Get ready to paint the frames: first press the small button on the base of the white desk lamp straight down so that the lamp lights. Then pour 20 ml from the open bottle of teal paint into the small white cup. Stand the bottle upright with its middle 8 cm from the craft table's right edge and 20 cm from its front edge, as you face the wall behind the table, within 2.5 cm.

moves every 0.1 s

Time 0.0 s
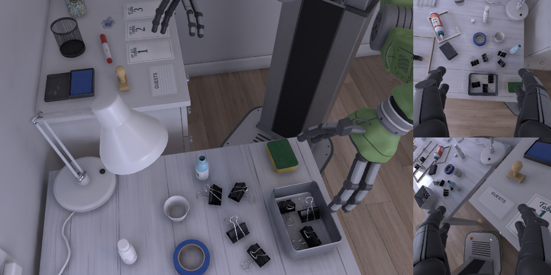C554 R479668466487574434422533553126t518426647i518574647m482574647r482426647e559645493 L555646335454588493478496597126t518574647i518426647m482426647r482574647e601623407

R500500501 L500499501
Rt500508503i500496502m500496502r500504502
Rt500537510i500481507m500481507r500519507
Rt500568507i500458510m500458510r500542510
Rt500588489i500447507m500447507r500553507
Rt500575476i500453502m500453502r500547502
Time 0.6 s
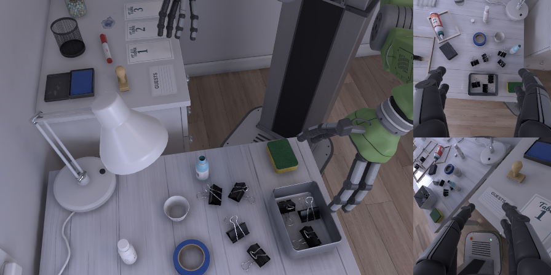C554 R479669466487574434422533553026t518495655i518538657m482538657r482462657e559646493 L555646335454588493478496597126t518574647i518426647m482426647r482574647e601623407

Rt500542479i500472499m500472499r500528499
Rt500520487i500491499m500491499r500509499
Rt499516488i500484498m500502500r500498500
Rt495506495i500475490m500493492r500507492
Rt489491500i500476473m500493474r500507474
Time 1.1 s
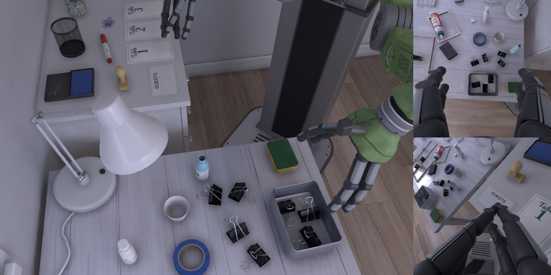C554 R479669466487574434422533553000t517521645i518529657m482511655r482489655e559646493 L555646335454588493478496597126t518574647i518426647m482426647r482574647e601623407

Rt485479502i500481458m500496458r500504458
Rt488480502i500487460m500505462r500495462
Rt496491500i500497476
Rt497495499i500503490m500502493r500497493
Rt498497500i500501495m500502497r500498497
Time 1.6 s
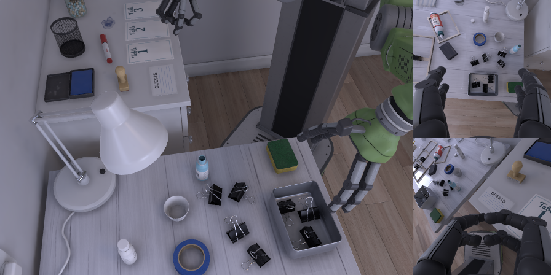C554 R479669466487574434422533553000t502502646i518512614m482510610r482490610e559645493 L555646335454588493478496597126t518574647i518426647m482426647r482574647e601623407

Lt500499500i500501500m500501500r500499500
R498500497500501501500t499500500i500500498 L498502504499500501500t500494500i500506500m500506500r500494500
R495502490501502501500 L495506509499499503500t500488500i500512500m500512500r500488500
R489505478503504502500t500501500 L488514519498499505500t500489500i500511500m500511500r500489500
R483507465504506503500i500499499 L480522528496498508500t500491500i500511500m500511500r500489500
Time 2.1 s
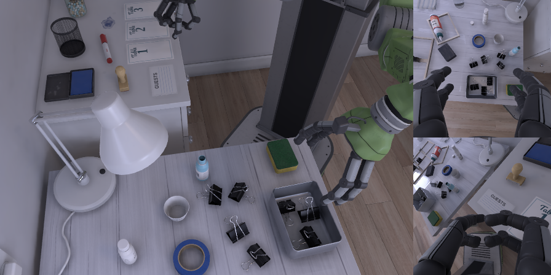C554 R476670461485576436423531556000t500499646i518512609m482511608r482489608e559646497 L552649338450586492477496597109t518563647i518437647m482437647r482563647e602626411

R478509456505507505500 L474529535495498511500t500494500i500511500m500511500r500489500
R476510452505508506500 L471531538495498512500t500495500i500511500m500511500r500489500
R475510450505508507500t500500501 L471532538496498512500t500495500i500511500m500511500r500489500
R475509449504509507500 L471533538496498512500t500493500i500511500m500511500r500489500
R476510449504509506500 L471533538496498513500t500492500i500511500m500511500r500489500
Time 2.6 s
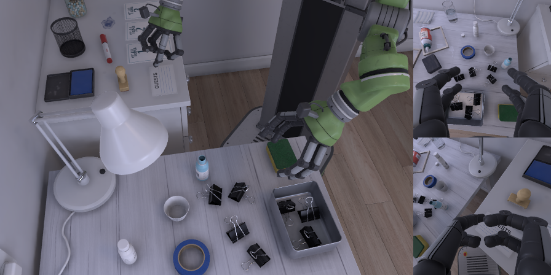C554 R464675437470579447429519568000t500500647i518511608m482511608r482489608e545651508 L537664356435574483474500596083t518553647i518454647m482454647r482546647e607640434

R477512449504508506500 L471533537495497513500t500492500i500512500m500512500r500489500
R477514450503508506500 L472532537495497513500t500491500i500505500m500505500r500495500
R478515452503508506500 L472533538495498513500t500491500i500505500m500505500r500495500
R478517454502508505500 L473532536495498514500t500491500
R479519455502508504500 L475532532496498514500t500497499i500508499m500508499r500493499
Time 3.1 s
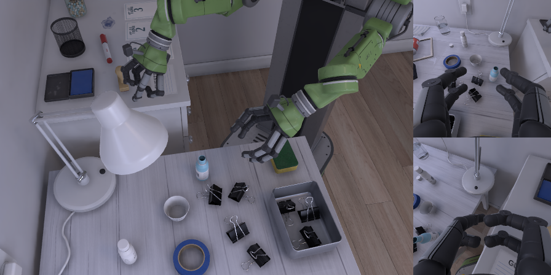C554 R451683411456579457438508578000t500500647i518511608m482511608r482489608e527653495 L522681375422557474469502595058t518539647i518464647m482464647r482536647e619646451

R479522456501507504500 L478531525496499515500t500486497i500523494m500523494r500477494
R480523457501507503500 L481530519496499516500t500497499i500503499m500503499r500497499
R481522462501506503500 L485529512496499516500t500500501i500492501m500492501r500507501
R484519467501504503500 L489528506496500516500
R488515475501502503500 L492525500496500515500
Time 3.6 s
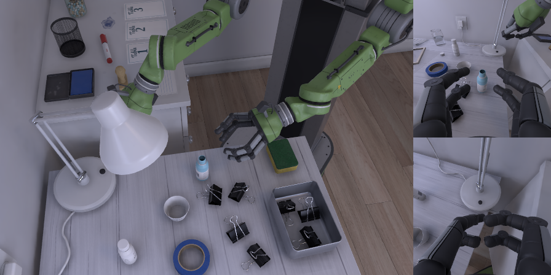C554 R442693392448578464447503584000t500500647i518511608m482511608r482489608e516650477 L513694383412535469467500595048t518533646i518470646m482470646r482530646e623651452

R491510483501502502500 L494522498495500514500
R495506490 L495517498496500512500
R499502497500500501500 L498512499497499508500
L499506500498499505500
R501499502 L500502501
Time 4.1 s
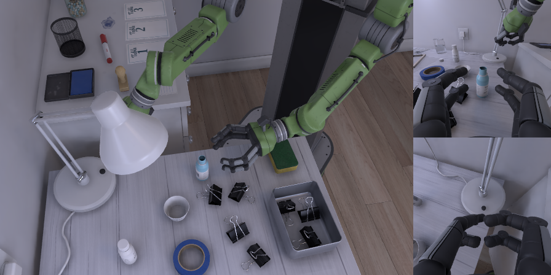C554 R439698385445576466448500585000t500500647i518511608m482511608r482489608e514649472 L510703382407515467467500594053t518534647i518466646m482466646r482534646e618655448

R500499501
hold
hold
R500501500 L500501500
R501506501e499509499 L500506501e500508500
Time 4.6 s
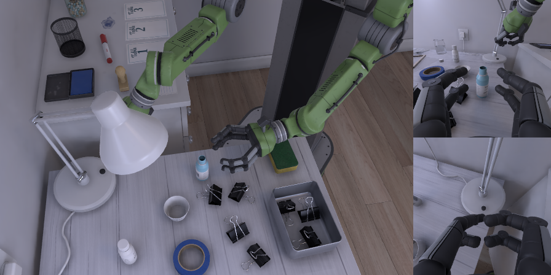C554 R438698385445576466448500585000t500500647i518511608m482511608r482489608e514649472 L510704382407514467467500594053t518534647i518466646m482466646r482534646e617655447

R501512501e500515499 L501512501e500514500
R501513501e500516499 L501514501e500516501
R500506500e499509499 L500507500e499509500
hold
hold
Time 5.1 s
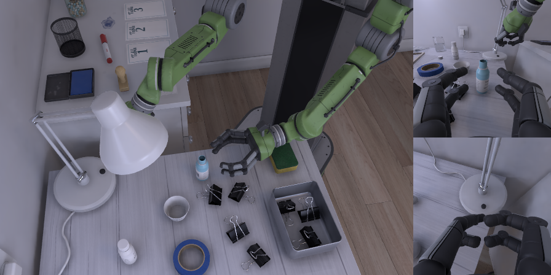C554 R438702385445576466448500585000t500500647i518511608m482511608r482489608e514654472 L510708382407514467467500594053t518534647i518466646m482466646r482534646e618661448

hold
hold
R497504498
R492510495
R485516493
R481520490
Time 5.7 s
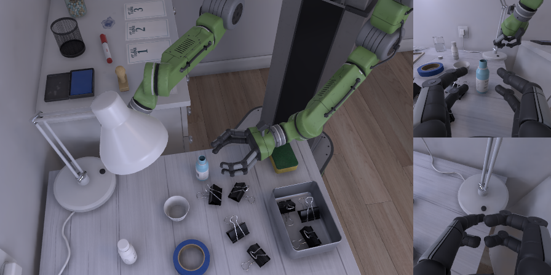C554 R435706383445577466448500585000t500500647i518511608m482511608r482489608e511653469 L510708382407514467467500594053t518534647i518466646m482466646r482534646e618661448

R481521490
R485520492
R491517495500500500500
R497514498
R500511500
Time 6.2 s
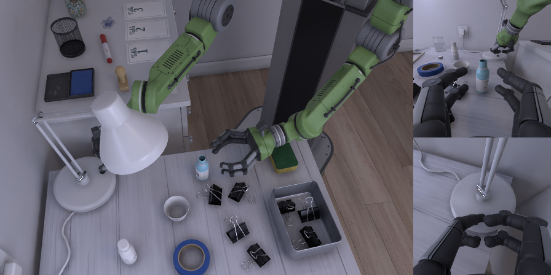C554 R428716379445577467448500586000t500500647i518511608m482511608r482489608e505648462 L510709382407514467467500594053t518534647i518466646m482466646r482534646e618660448

R501510501
R500505501
hold
hold
R501496502 L497501500
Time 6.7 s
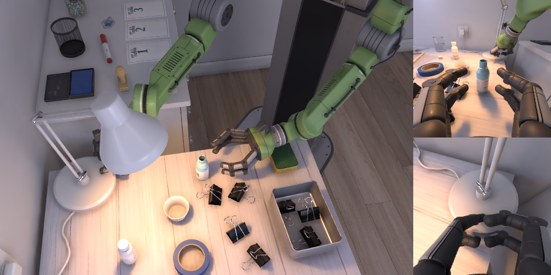C554 R428719379445576466448500585000t500501647i518511608m482511608r482489608e504648461 L510708382407514467467500594053t518534647i518466646m482466646r482534646e618660448

R501488503 L494504499
R504476504 L490506497
R509466506500501500500 L488509496
R517461511 L485509496
R523457515 L485510496
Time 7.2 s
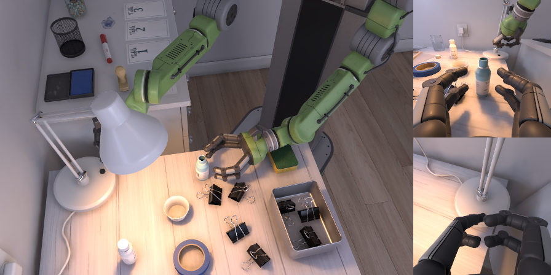C554 R432706382445577467449500586000t500500647i518511608m482511608r482489608e509651467 L504712380407514467467500594053t518534647i518466646m482466646r482534646e612661443

R525458521 L487509496
R525461526501500499500 L489507497t500497499i500502500m500502500r500498500
R525466531 L492505499t500495499i500505500m500505500r500495500
R525469536501501499500 L495503499t500495500
R524472540 Lt500496500i500505500m500505500r500495500
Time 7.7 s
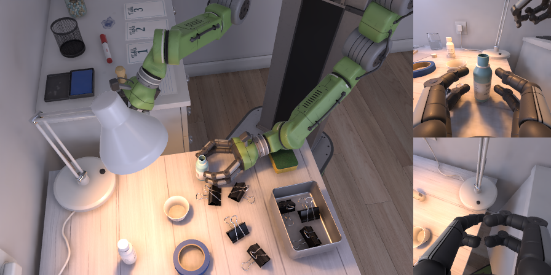C554 R444687396446577467449500586000t500500647i518511608m482511608r482489608e519656480 L499716379407514467467500594045t518530646i518469646m482469646r482531646e606661438

R523473540501501498500 Lt500496500i500505500m500504500r500495500
R521476537 Lt500496500i500505500m500504500
R518480531501501499500 Lt500496500i500504500m500504500r500496500
R513486522 Lt500496500i500504500m500504500r500496500
R508491513501501499500 Lt500496500i500504500m500504500r500496500
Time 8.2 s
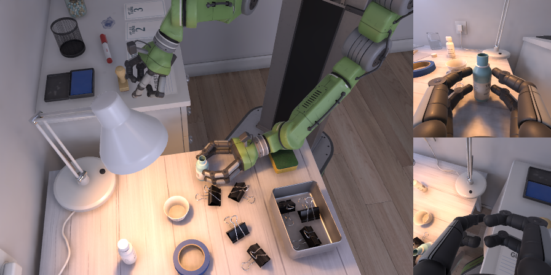C554 R454676413447578468449500586000t500500647i518511608m482511608r482489608e526657492 L499716379407514467467500594032t518524646i518475646m482475646r482524646e606661438

R504496507 Lt500499500i500504500m500504500r500496500
Lt500501500i500499500m500499500r500496500
Lt500497499i500504499m500504499r500496499
Lt500492498i500509497m500509497r500492497
L501500501t500490497i500515495m500514495r500487495
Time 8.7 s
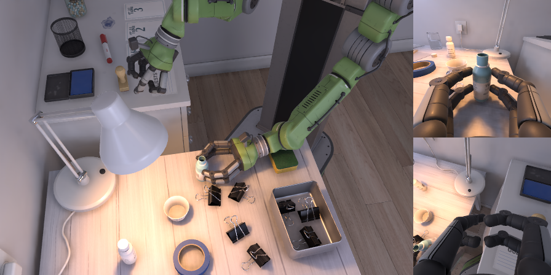C554 R455675414447579469450500587000t500500647i518511608m482511608r482489608e527657493 L499716379407514467467500594030t518522646i518477646m482477646r482522646e606661438

Li500514496m500513496
Lr500488496
R501499501
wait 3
L500494501
L500488500
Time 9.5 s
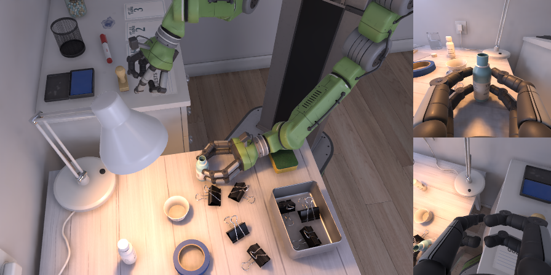C554 R455675414447579469450500587000t500500647i518511608m482511608r482489608e527656493 L499715379407514467467500594028t518522646i518477646m482478646r482521646e606661438

L498481499503500500500
L495476497507499500500
L491473495512497501500
L489474493515495501500
L488477492517495501500
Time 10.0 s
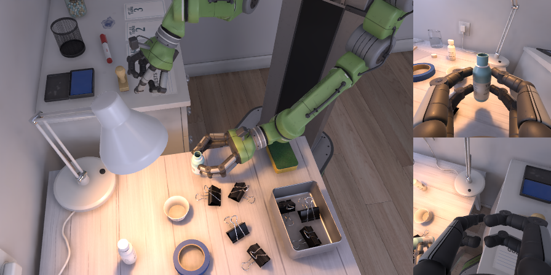C554 R455675414447579469450500587000t500500647i518511608m482511608r482489608e527656493 L495704377408519466463485592028t518522646i518477646m482478646r482521646e609661440

L488481491518495501500
L489488492518495501500e491493494
Re499503498 L490493492518495501500e490494493
L490499493518495501500
L490503493518495501500
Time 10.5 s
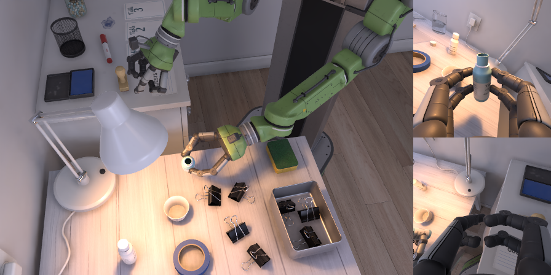C554 R455675414447579469450500587000t500500647i518511608m482511608r482489608e526657493 L489699372410528466456457579028t518522646i518477646m482478646r482521646e605657437

L491506493519495501500
L491505493519495501500
L491505493518495501500
L490506493518496501500
L490506493518496501500
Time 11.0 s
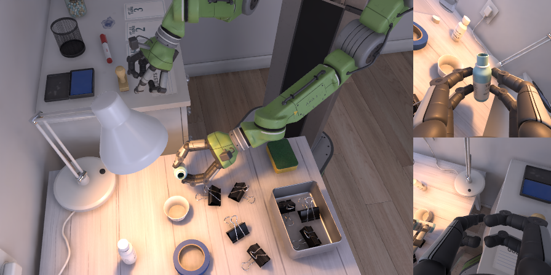C554 R455675414447579469450500587000t500500647i518511608m482511608r482489608e526657493 L485702369412536468452436560028t518522646i518477646m482478646r482521646e597652431

L491506493517495501500
L492504494515495501500
L493503495513497500500
L496502497509498500500
L498501498506498500500
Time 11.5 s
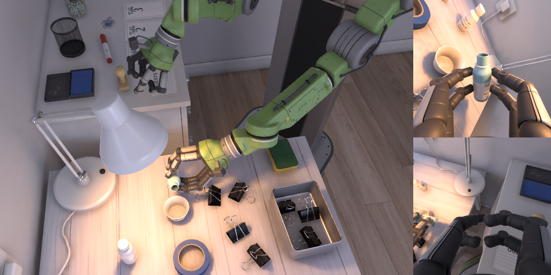C554 R455675414447579469450500587000t500500647i518511608m482511608r482489608e526657493 L480705365414543473450421536028t518522646i518477646m482478646r482521646e590648425

L500501500
hold
hold
hold
hold
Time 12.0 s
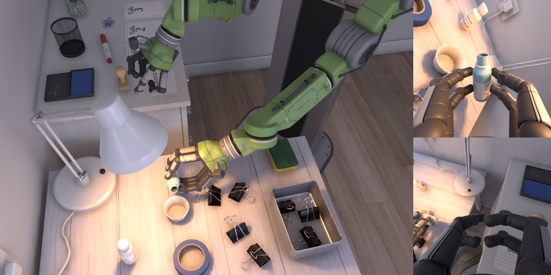C554 R455675414447579469450500587000t500500647i518511608m482511608r482489608e526657493 L479706365414544474449421533028t518522646i518477646m482478646r482521646e589647425

hold
hold
L502498501
hold
hold
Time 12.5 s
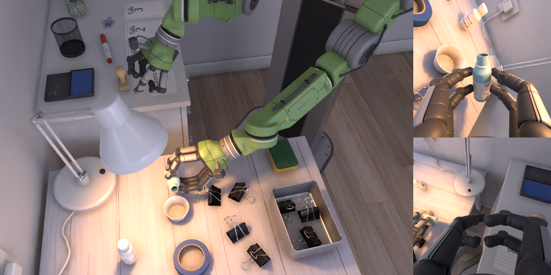C554 R455675414447579469450500587000t500500647i518511608m482511608r482489608e526657493 L480705365414544474449421533028t518522646i518477646m482478646r482521646e590647425

hold
L499500501503499501500
L498500501506497502500
L496501500510495504500
L496501500513494505500
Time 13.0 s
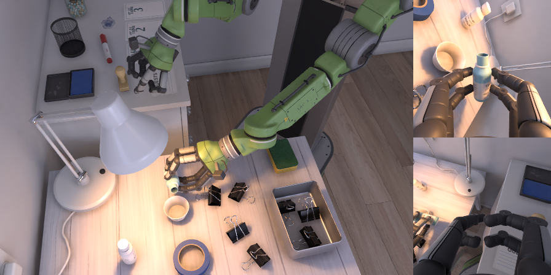C554 R455675414447579469450500587000t500500647i518511608m482511608r482489608e526657493 L479706365414544474450417525028t518522646i518477646m482478646r482521646e589647424

L496500500515493505500
L496499500516492504500
L496498500516492504500
L497497500515492505500
L498498499515492505500
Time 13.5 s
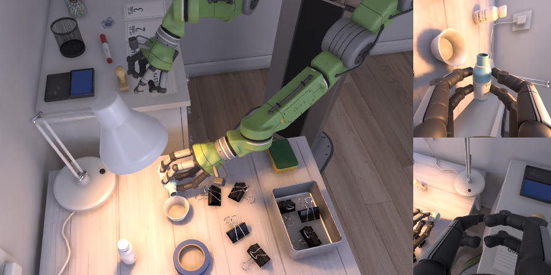C554 R455675414447579469450500587000t500500647i518511608m482511608r482489608e526657493 L476706365414544474456410494028t518522646i518477646m482478646r482521646e586644423

L497497498515492505500
L497496497515493504500
L498495498515493504500
L499496498512494503500
L500497499508496503500
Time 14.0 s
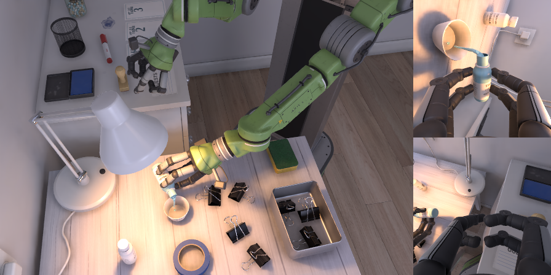C554 R455675414447579469450500587000t500500647i518511608m482511608r482489608e526657493 L475705363414544474466413466028t518522646i518477646m482478646r482521646e583641421

L500498500504498502500
hold
hold
hold
hold
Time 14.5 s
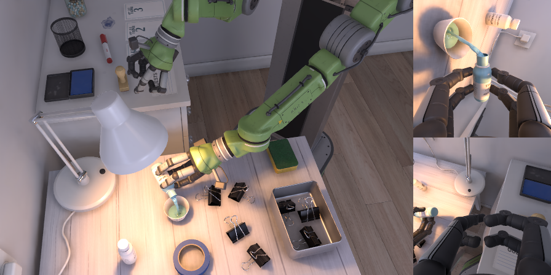C554 R455675414447579469450500587000t500500647i518511608m482511608r482489608e526657493 L475704363414543474468413462028t518522646i518477646m482478646r482521646e583641421

hold
hold
hold
hold
hold
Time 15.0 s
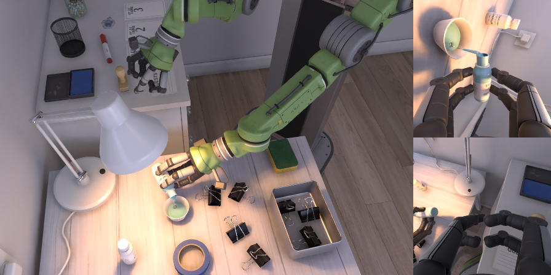C554 R455675414447579469450500587000t500500647i518511608m482511608r482489608e526657493 L475704363414543474468413462028t518522646i518477646m482478646r482521646e583641421

hold
hold
hold
hold
hold
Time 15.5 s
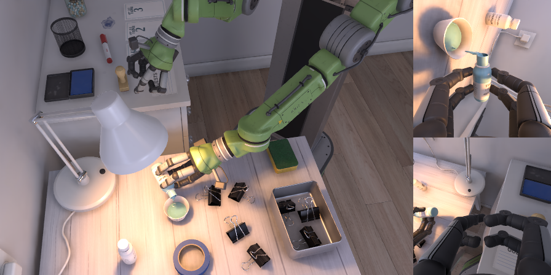C554 R455675414447579469450500587000t500500647i518511608m482511608r482489608e526657493 L475704363414543474468413462028t518522646i518477646m482478646r482521646e583641421

hold
hold
L502500502494503498500
L504501503488505496500
L504502504486507495500
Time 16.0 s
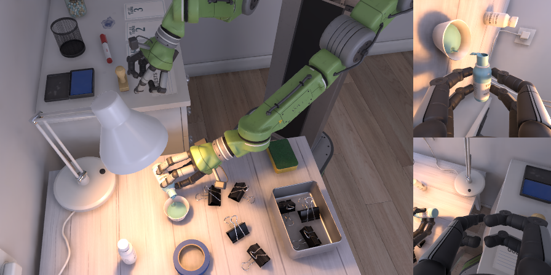C554 R455675414447579469450500587000t500500647i518511608m482511608r482489608e526657493 L475705364414544474464412470028t518522646i518477646m482478646r482521646e584642421

L504502503486507495500
L504502502485507496500
L504501502485507496500
L504500502485508496500
L504500502485508496500
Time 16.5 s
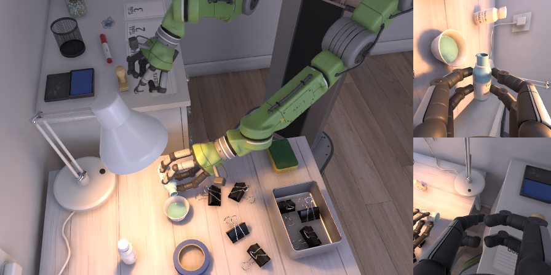C554 R455675414447579469450500587000t500500647i518511608m482511608r482489608e526657493 L477706364414544474455411499028t518522646i518477646m482478646r482521646e586644423

L505501502486507496500
L505501501486507496500
L504500501489506496500
L503500501492504497500
hold
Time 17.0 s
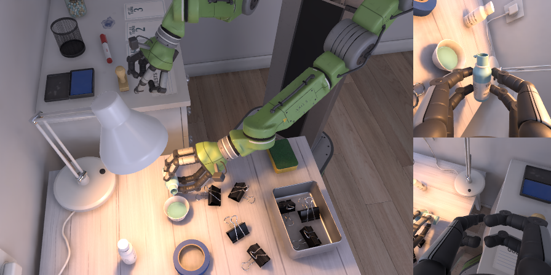C554 R455675414447579469450500587000t500500647i518511608m482511608r482489608e526657493 L478706365414544474450417523028t518522646i518477646m482478646r482521646e588646424

hold
hold
hold
hold
hold
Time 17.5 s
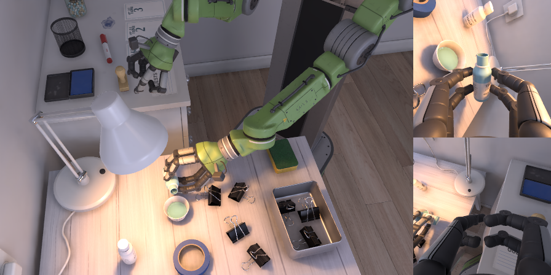C554 R455675414447579469450500587000t500500647i518511608m482511608r482489608e526657493 L478707365414544474450417524028t518522646i518477646m482478646r482521646e588647424

hold
hold
hold
hold
L503497501497501500500
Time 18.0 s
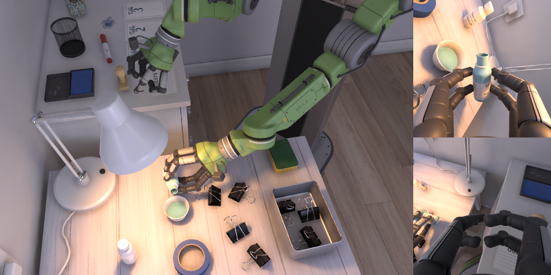C554 R455675414447579469450500587000t500500647i518511608m482511608r482489608e526657493 L478707365414544474450417524028t518522646i518477646m482478646r482521646e588647424

L507495503494501499500
L512491505490502498500
L516487508486503497500
L520484509483504497500
L521483510482504497500
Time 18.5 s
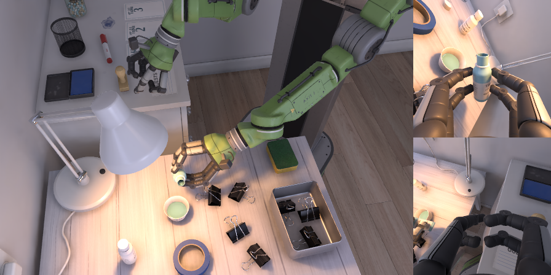C554 R455675414447579469450500587000t500500647i518511608m482511608r482489608e526657493 L485702367415542469448426542028t518522646i518477646m482478646r482521646e596647430

L522484510482504497500
L522487510482504496500
L525491511482505496500
L528495512481505497500
L533501514481504497500
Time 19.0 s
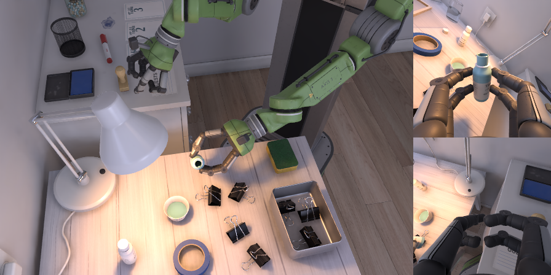C554 R455675414447579469450500587000t500500647i518511608m482511608r482489608e526657493 L497696372415537463448448567028t518522646i518477646m482478646r482521646e609649440

L535505515482504497500
L538509516482504497500
L539511516482504497500
L539511516481504497500
L538510516481504497500
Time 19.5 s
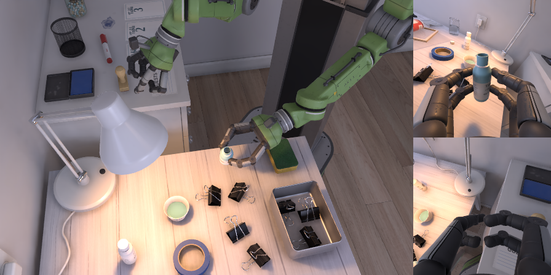C554 R455675414447579469450500587000t500500647i518511608m482511608r482489608e526657493 L517700380414530458451475583028t518522646i518477646m482478646r482521646e625656454

L536511516482504497500
L534514515484504496500
L525518510488503497500
L514523506492502499500
L506523502
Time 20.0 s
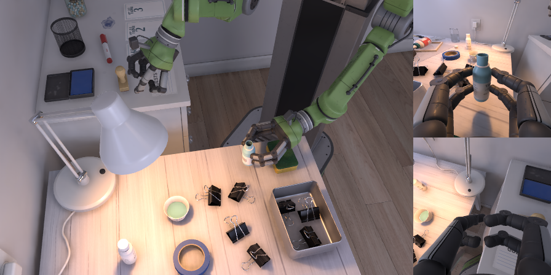C554 R455675415447579469450500587000t500500647i518511608m482511608r482489608e526657493 L531709386413523457455499589028t518522646i518477646m482478646r482521646e630656463

L502521501
L501515500
L500509501t500493498i500510497m500510497r500491497
L501504501t500498499i500503499m500503499r500497499
L500502501t500501500i500499500m500499500r500501500
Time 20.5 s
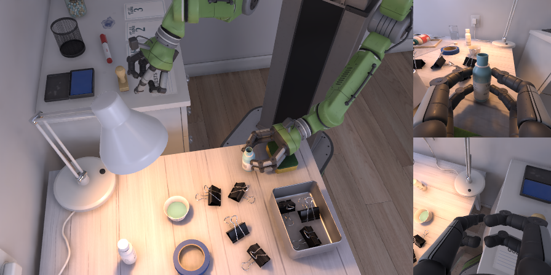C554 R455675414447579469450500587000t500500647i518511608m482511608r482489608e526657493 L531715386413523456455500589029t518522646i518477646m482477646r482522646e628657461

Lt500501500i500499500m500499500r500501500
Lt500502500i500498500m500498500r500502500
Lt500502500i500498500m500498500r500502500
Lt500504500i500496500m500495500r500505500
Lt500504500r500505500
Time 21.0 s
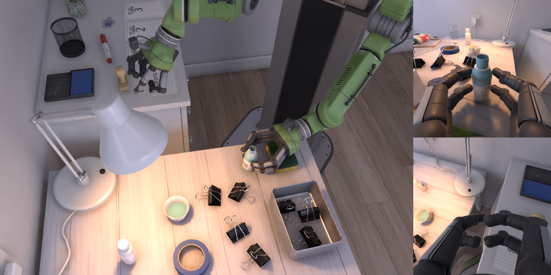C554 R455675414447579469450500587000t500500647i518511608m482511608r482489608e526657493 L531716386413523457455499589036t518526646i518474646m482474646r482525646e628657460

Li500497500
Lt500502500
hold
hold
hold
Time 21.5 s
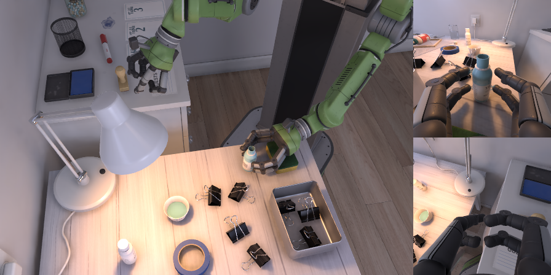C554 R455675414447579469450500587000t500500647i518511608m482511608r482489608e526657493 L531716386413523457455499589043t518529646i518471646m482471646r482529646e628657460

Lt500502500i500498500m500498500r500503500
Lt500504500i500496500m500496500r500504500
hold
Li500498500
Lt500502500i500498500m500498500r500503500
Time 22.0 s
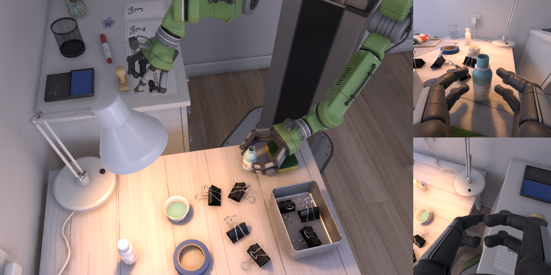C554 R455675414447579469450500587000t500500647i518511608m482511608r482489608e526657493 L531716386413523457455499589050t518533646i518467646m482467646r482532646e628657460

L501496501t500507500i500492500m500493500r500508500
L502491501t500512500i500487500m500487500r500513500
L504483502t500516500i500484500m500483500r500516500
L505474503t500514500i500485500m500485500r500515500
L506468504501500498500
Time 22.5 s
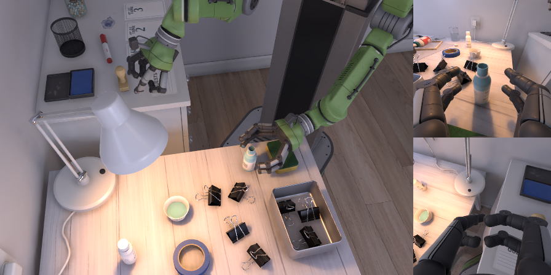C554 R455675414447579469450500587000t500500647i518511608m482511608r482489608e526657493 L532710387413523457455499589084t518550646i518451647m482450646r482550646e630656464

L507464505502500495500
L508463505503500492500
L509464505505500490500
L509465505506500488500
L510462506508500485500
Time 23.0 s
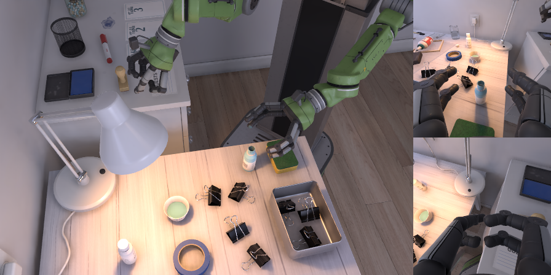C554 R455675414447579469450500587000t500500647i518511608m482511608r482489608e526657493 L536692389417539459456500590092t518554646i518446647m482446646r482554646e637649472

L512459505508499483500
L512461504508498484500
L510468504507499487500
L507478503505500490500e496499493
L505487502503500494500e497502494
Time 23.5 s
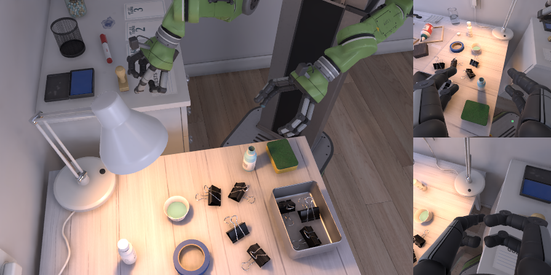C554 R455675414447579469450500587000t500500647i518511608m482511608r482489608e526657493 L542675392430562464455500589092t518554646i518446647m482446646r482554646e637643470

hold
L500498501
hold
hold
hold
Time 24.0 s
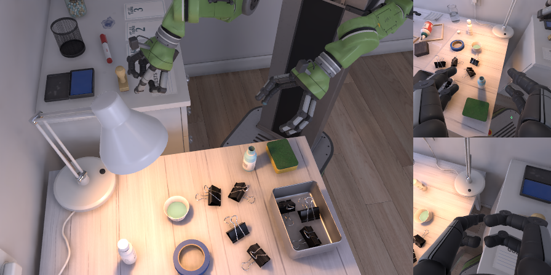C554 R455675414447579469450500587000t500500647i518511608m482511608r482489608e526658492 L542673392432564465455500589092t518554646i518446647m482446646r482554646e637644470

hold
hold
L500501501
hold
hold
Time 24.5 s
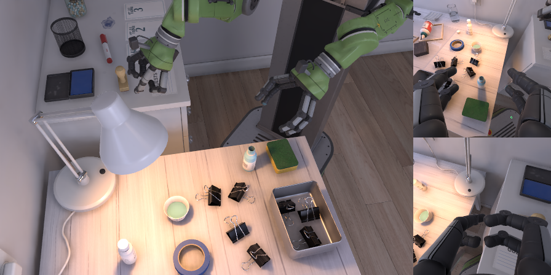C554 R455675414447579469450500587000t500500647i518511608m482511608r482489608e526658492 L542674392432564465455500589092t518554646i518446647m482446646r482554646e637644470

hold
hold
hold
hold
hold
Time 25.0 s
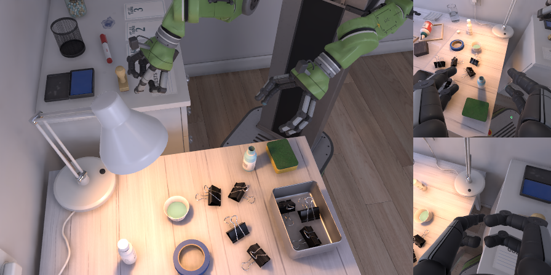C554 R455675414447579469450500587000t500500647i518511608m482511608r482489608e526658492 L542674392432564465455500589092t518554646i518446647m482446646r482554646e637644470

hold
hold
hold
hold
hold
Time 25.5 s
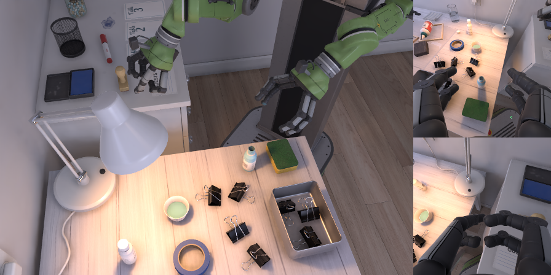C554 R455675414447579469450500587000t500500647i518511608m482511608r482489608e526658492 L542674392432564465455500589092t518554646i518446647m482446646r482554646e637644470

hold
hold
hold
hold
hold
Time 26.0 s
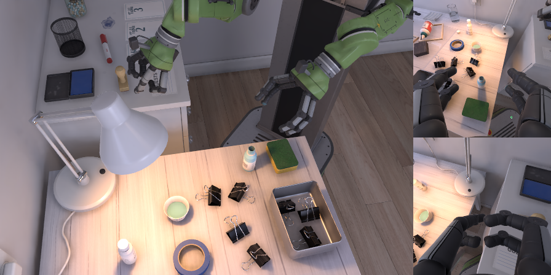C554 R455675414447579469450500587000t500500647i518511608m482511608r482489608e526658492 L542674392432564465455500589092t518554646i518446647m482446646r482554646e637644470

done
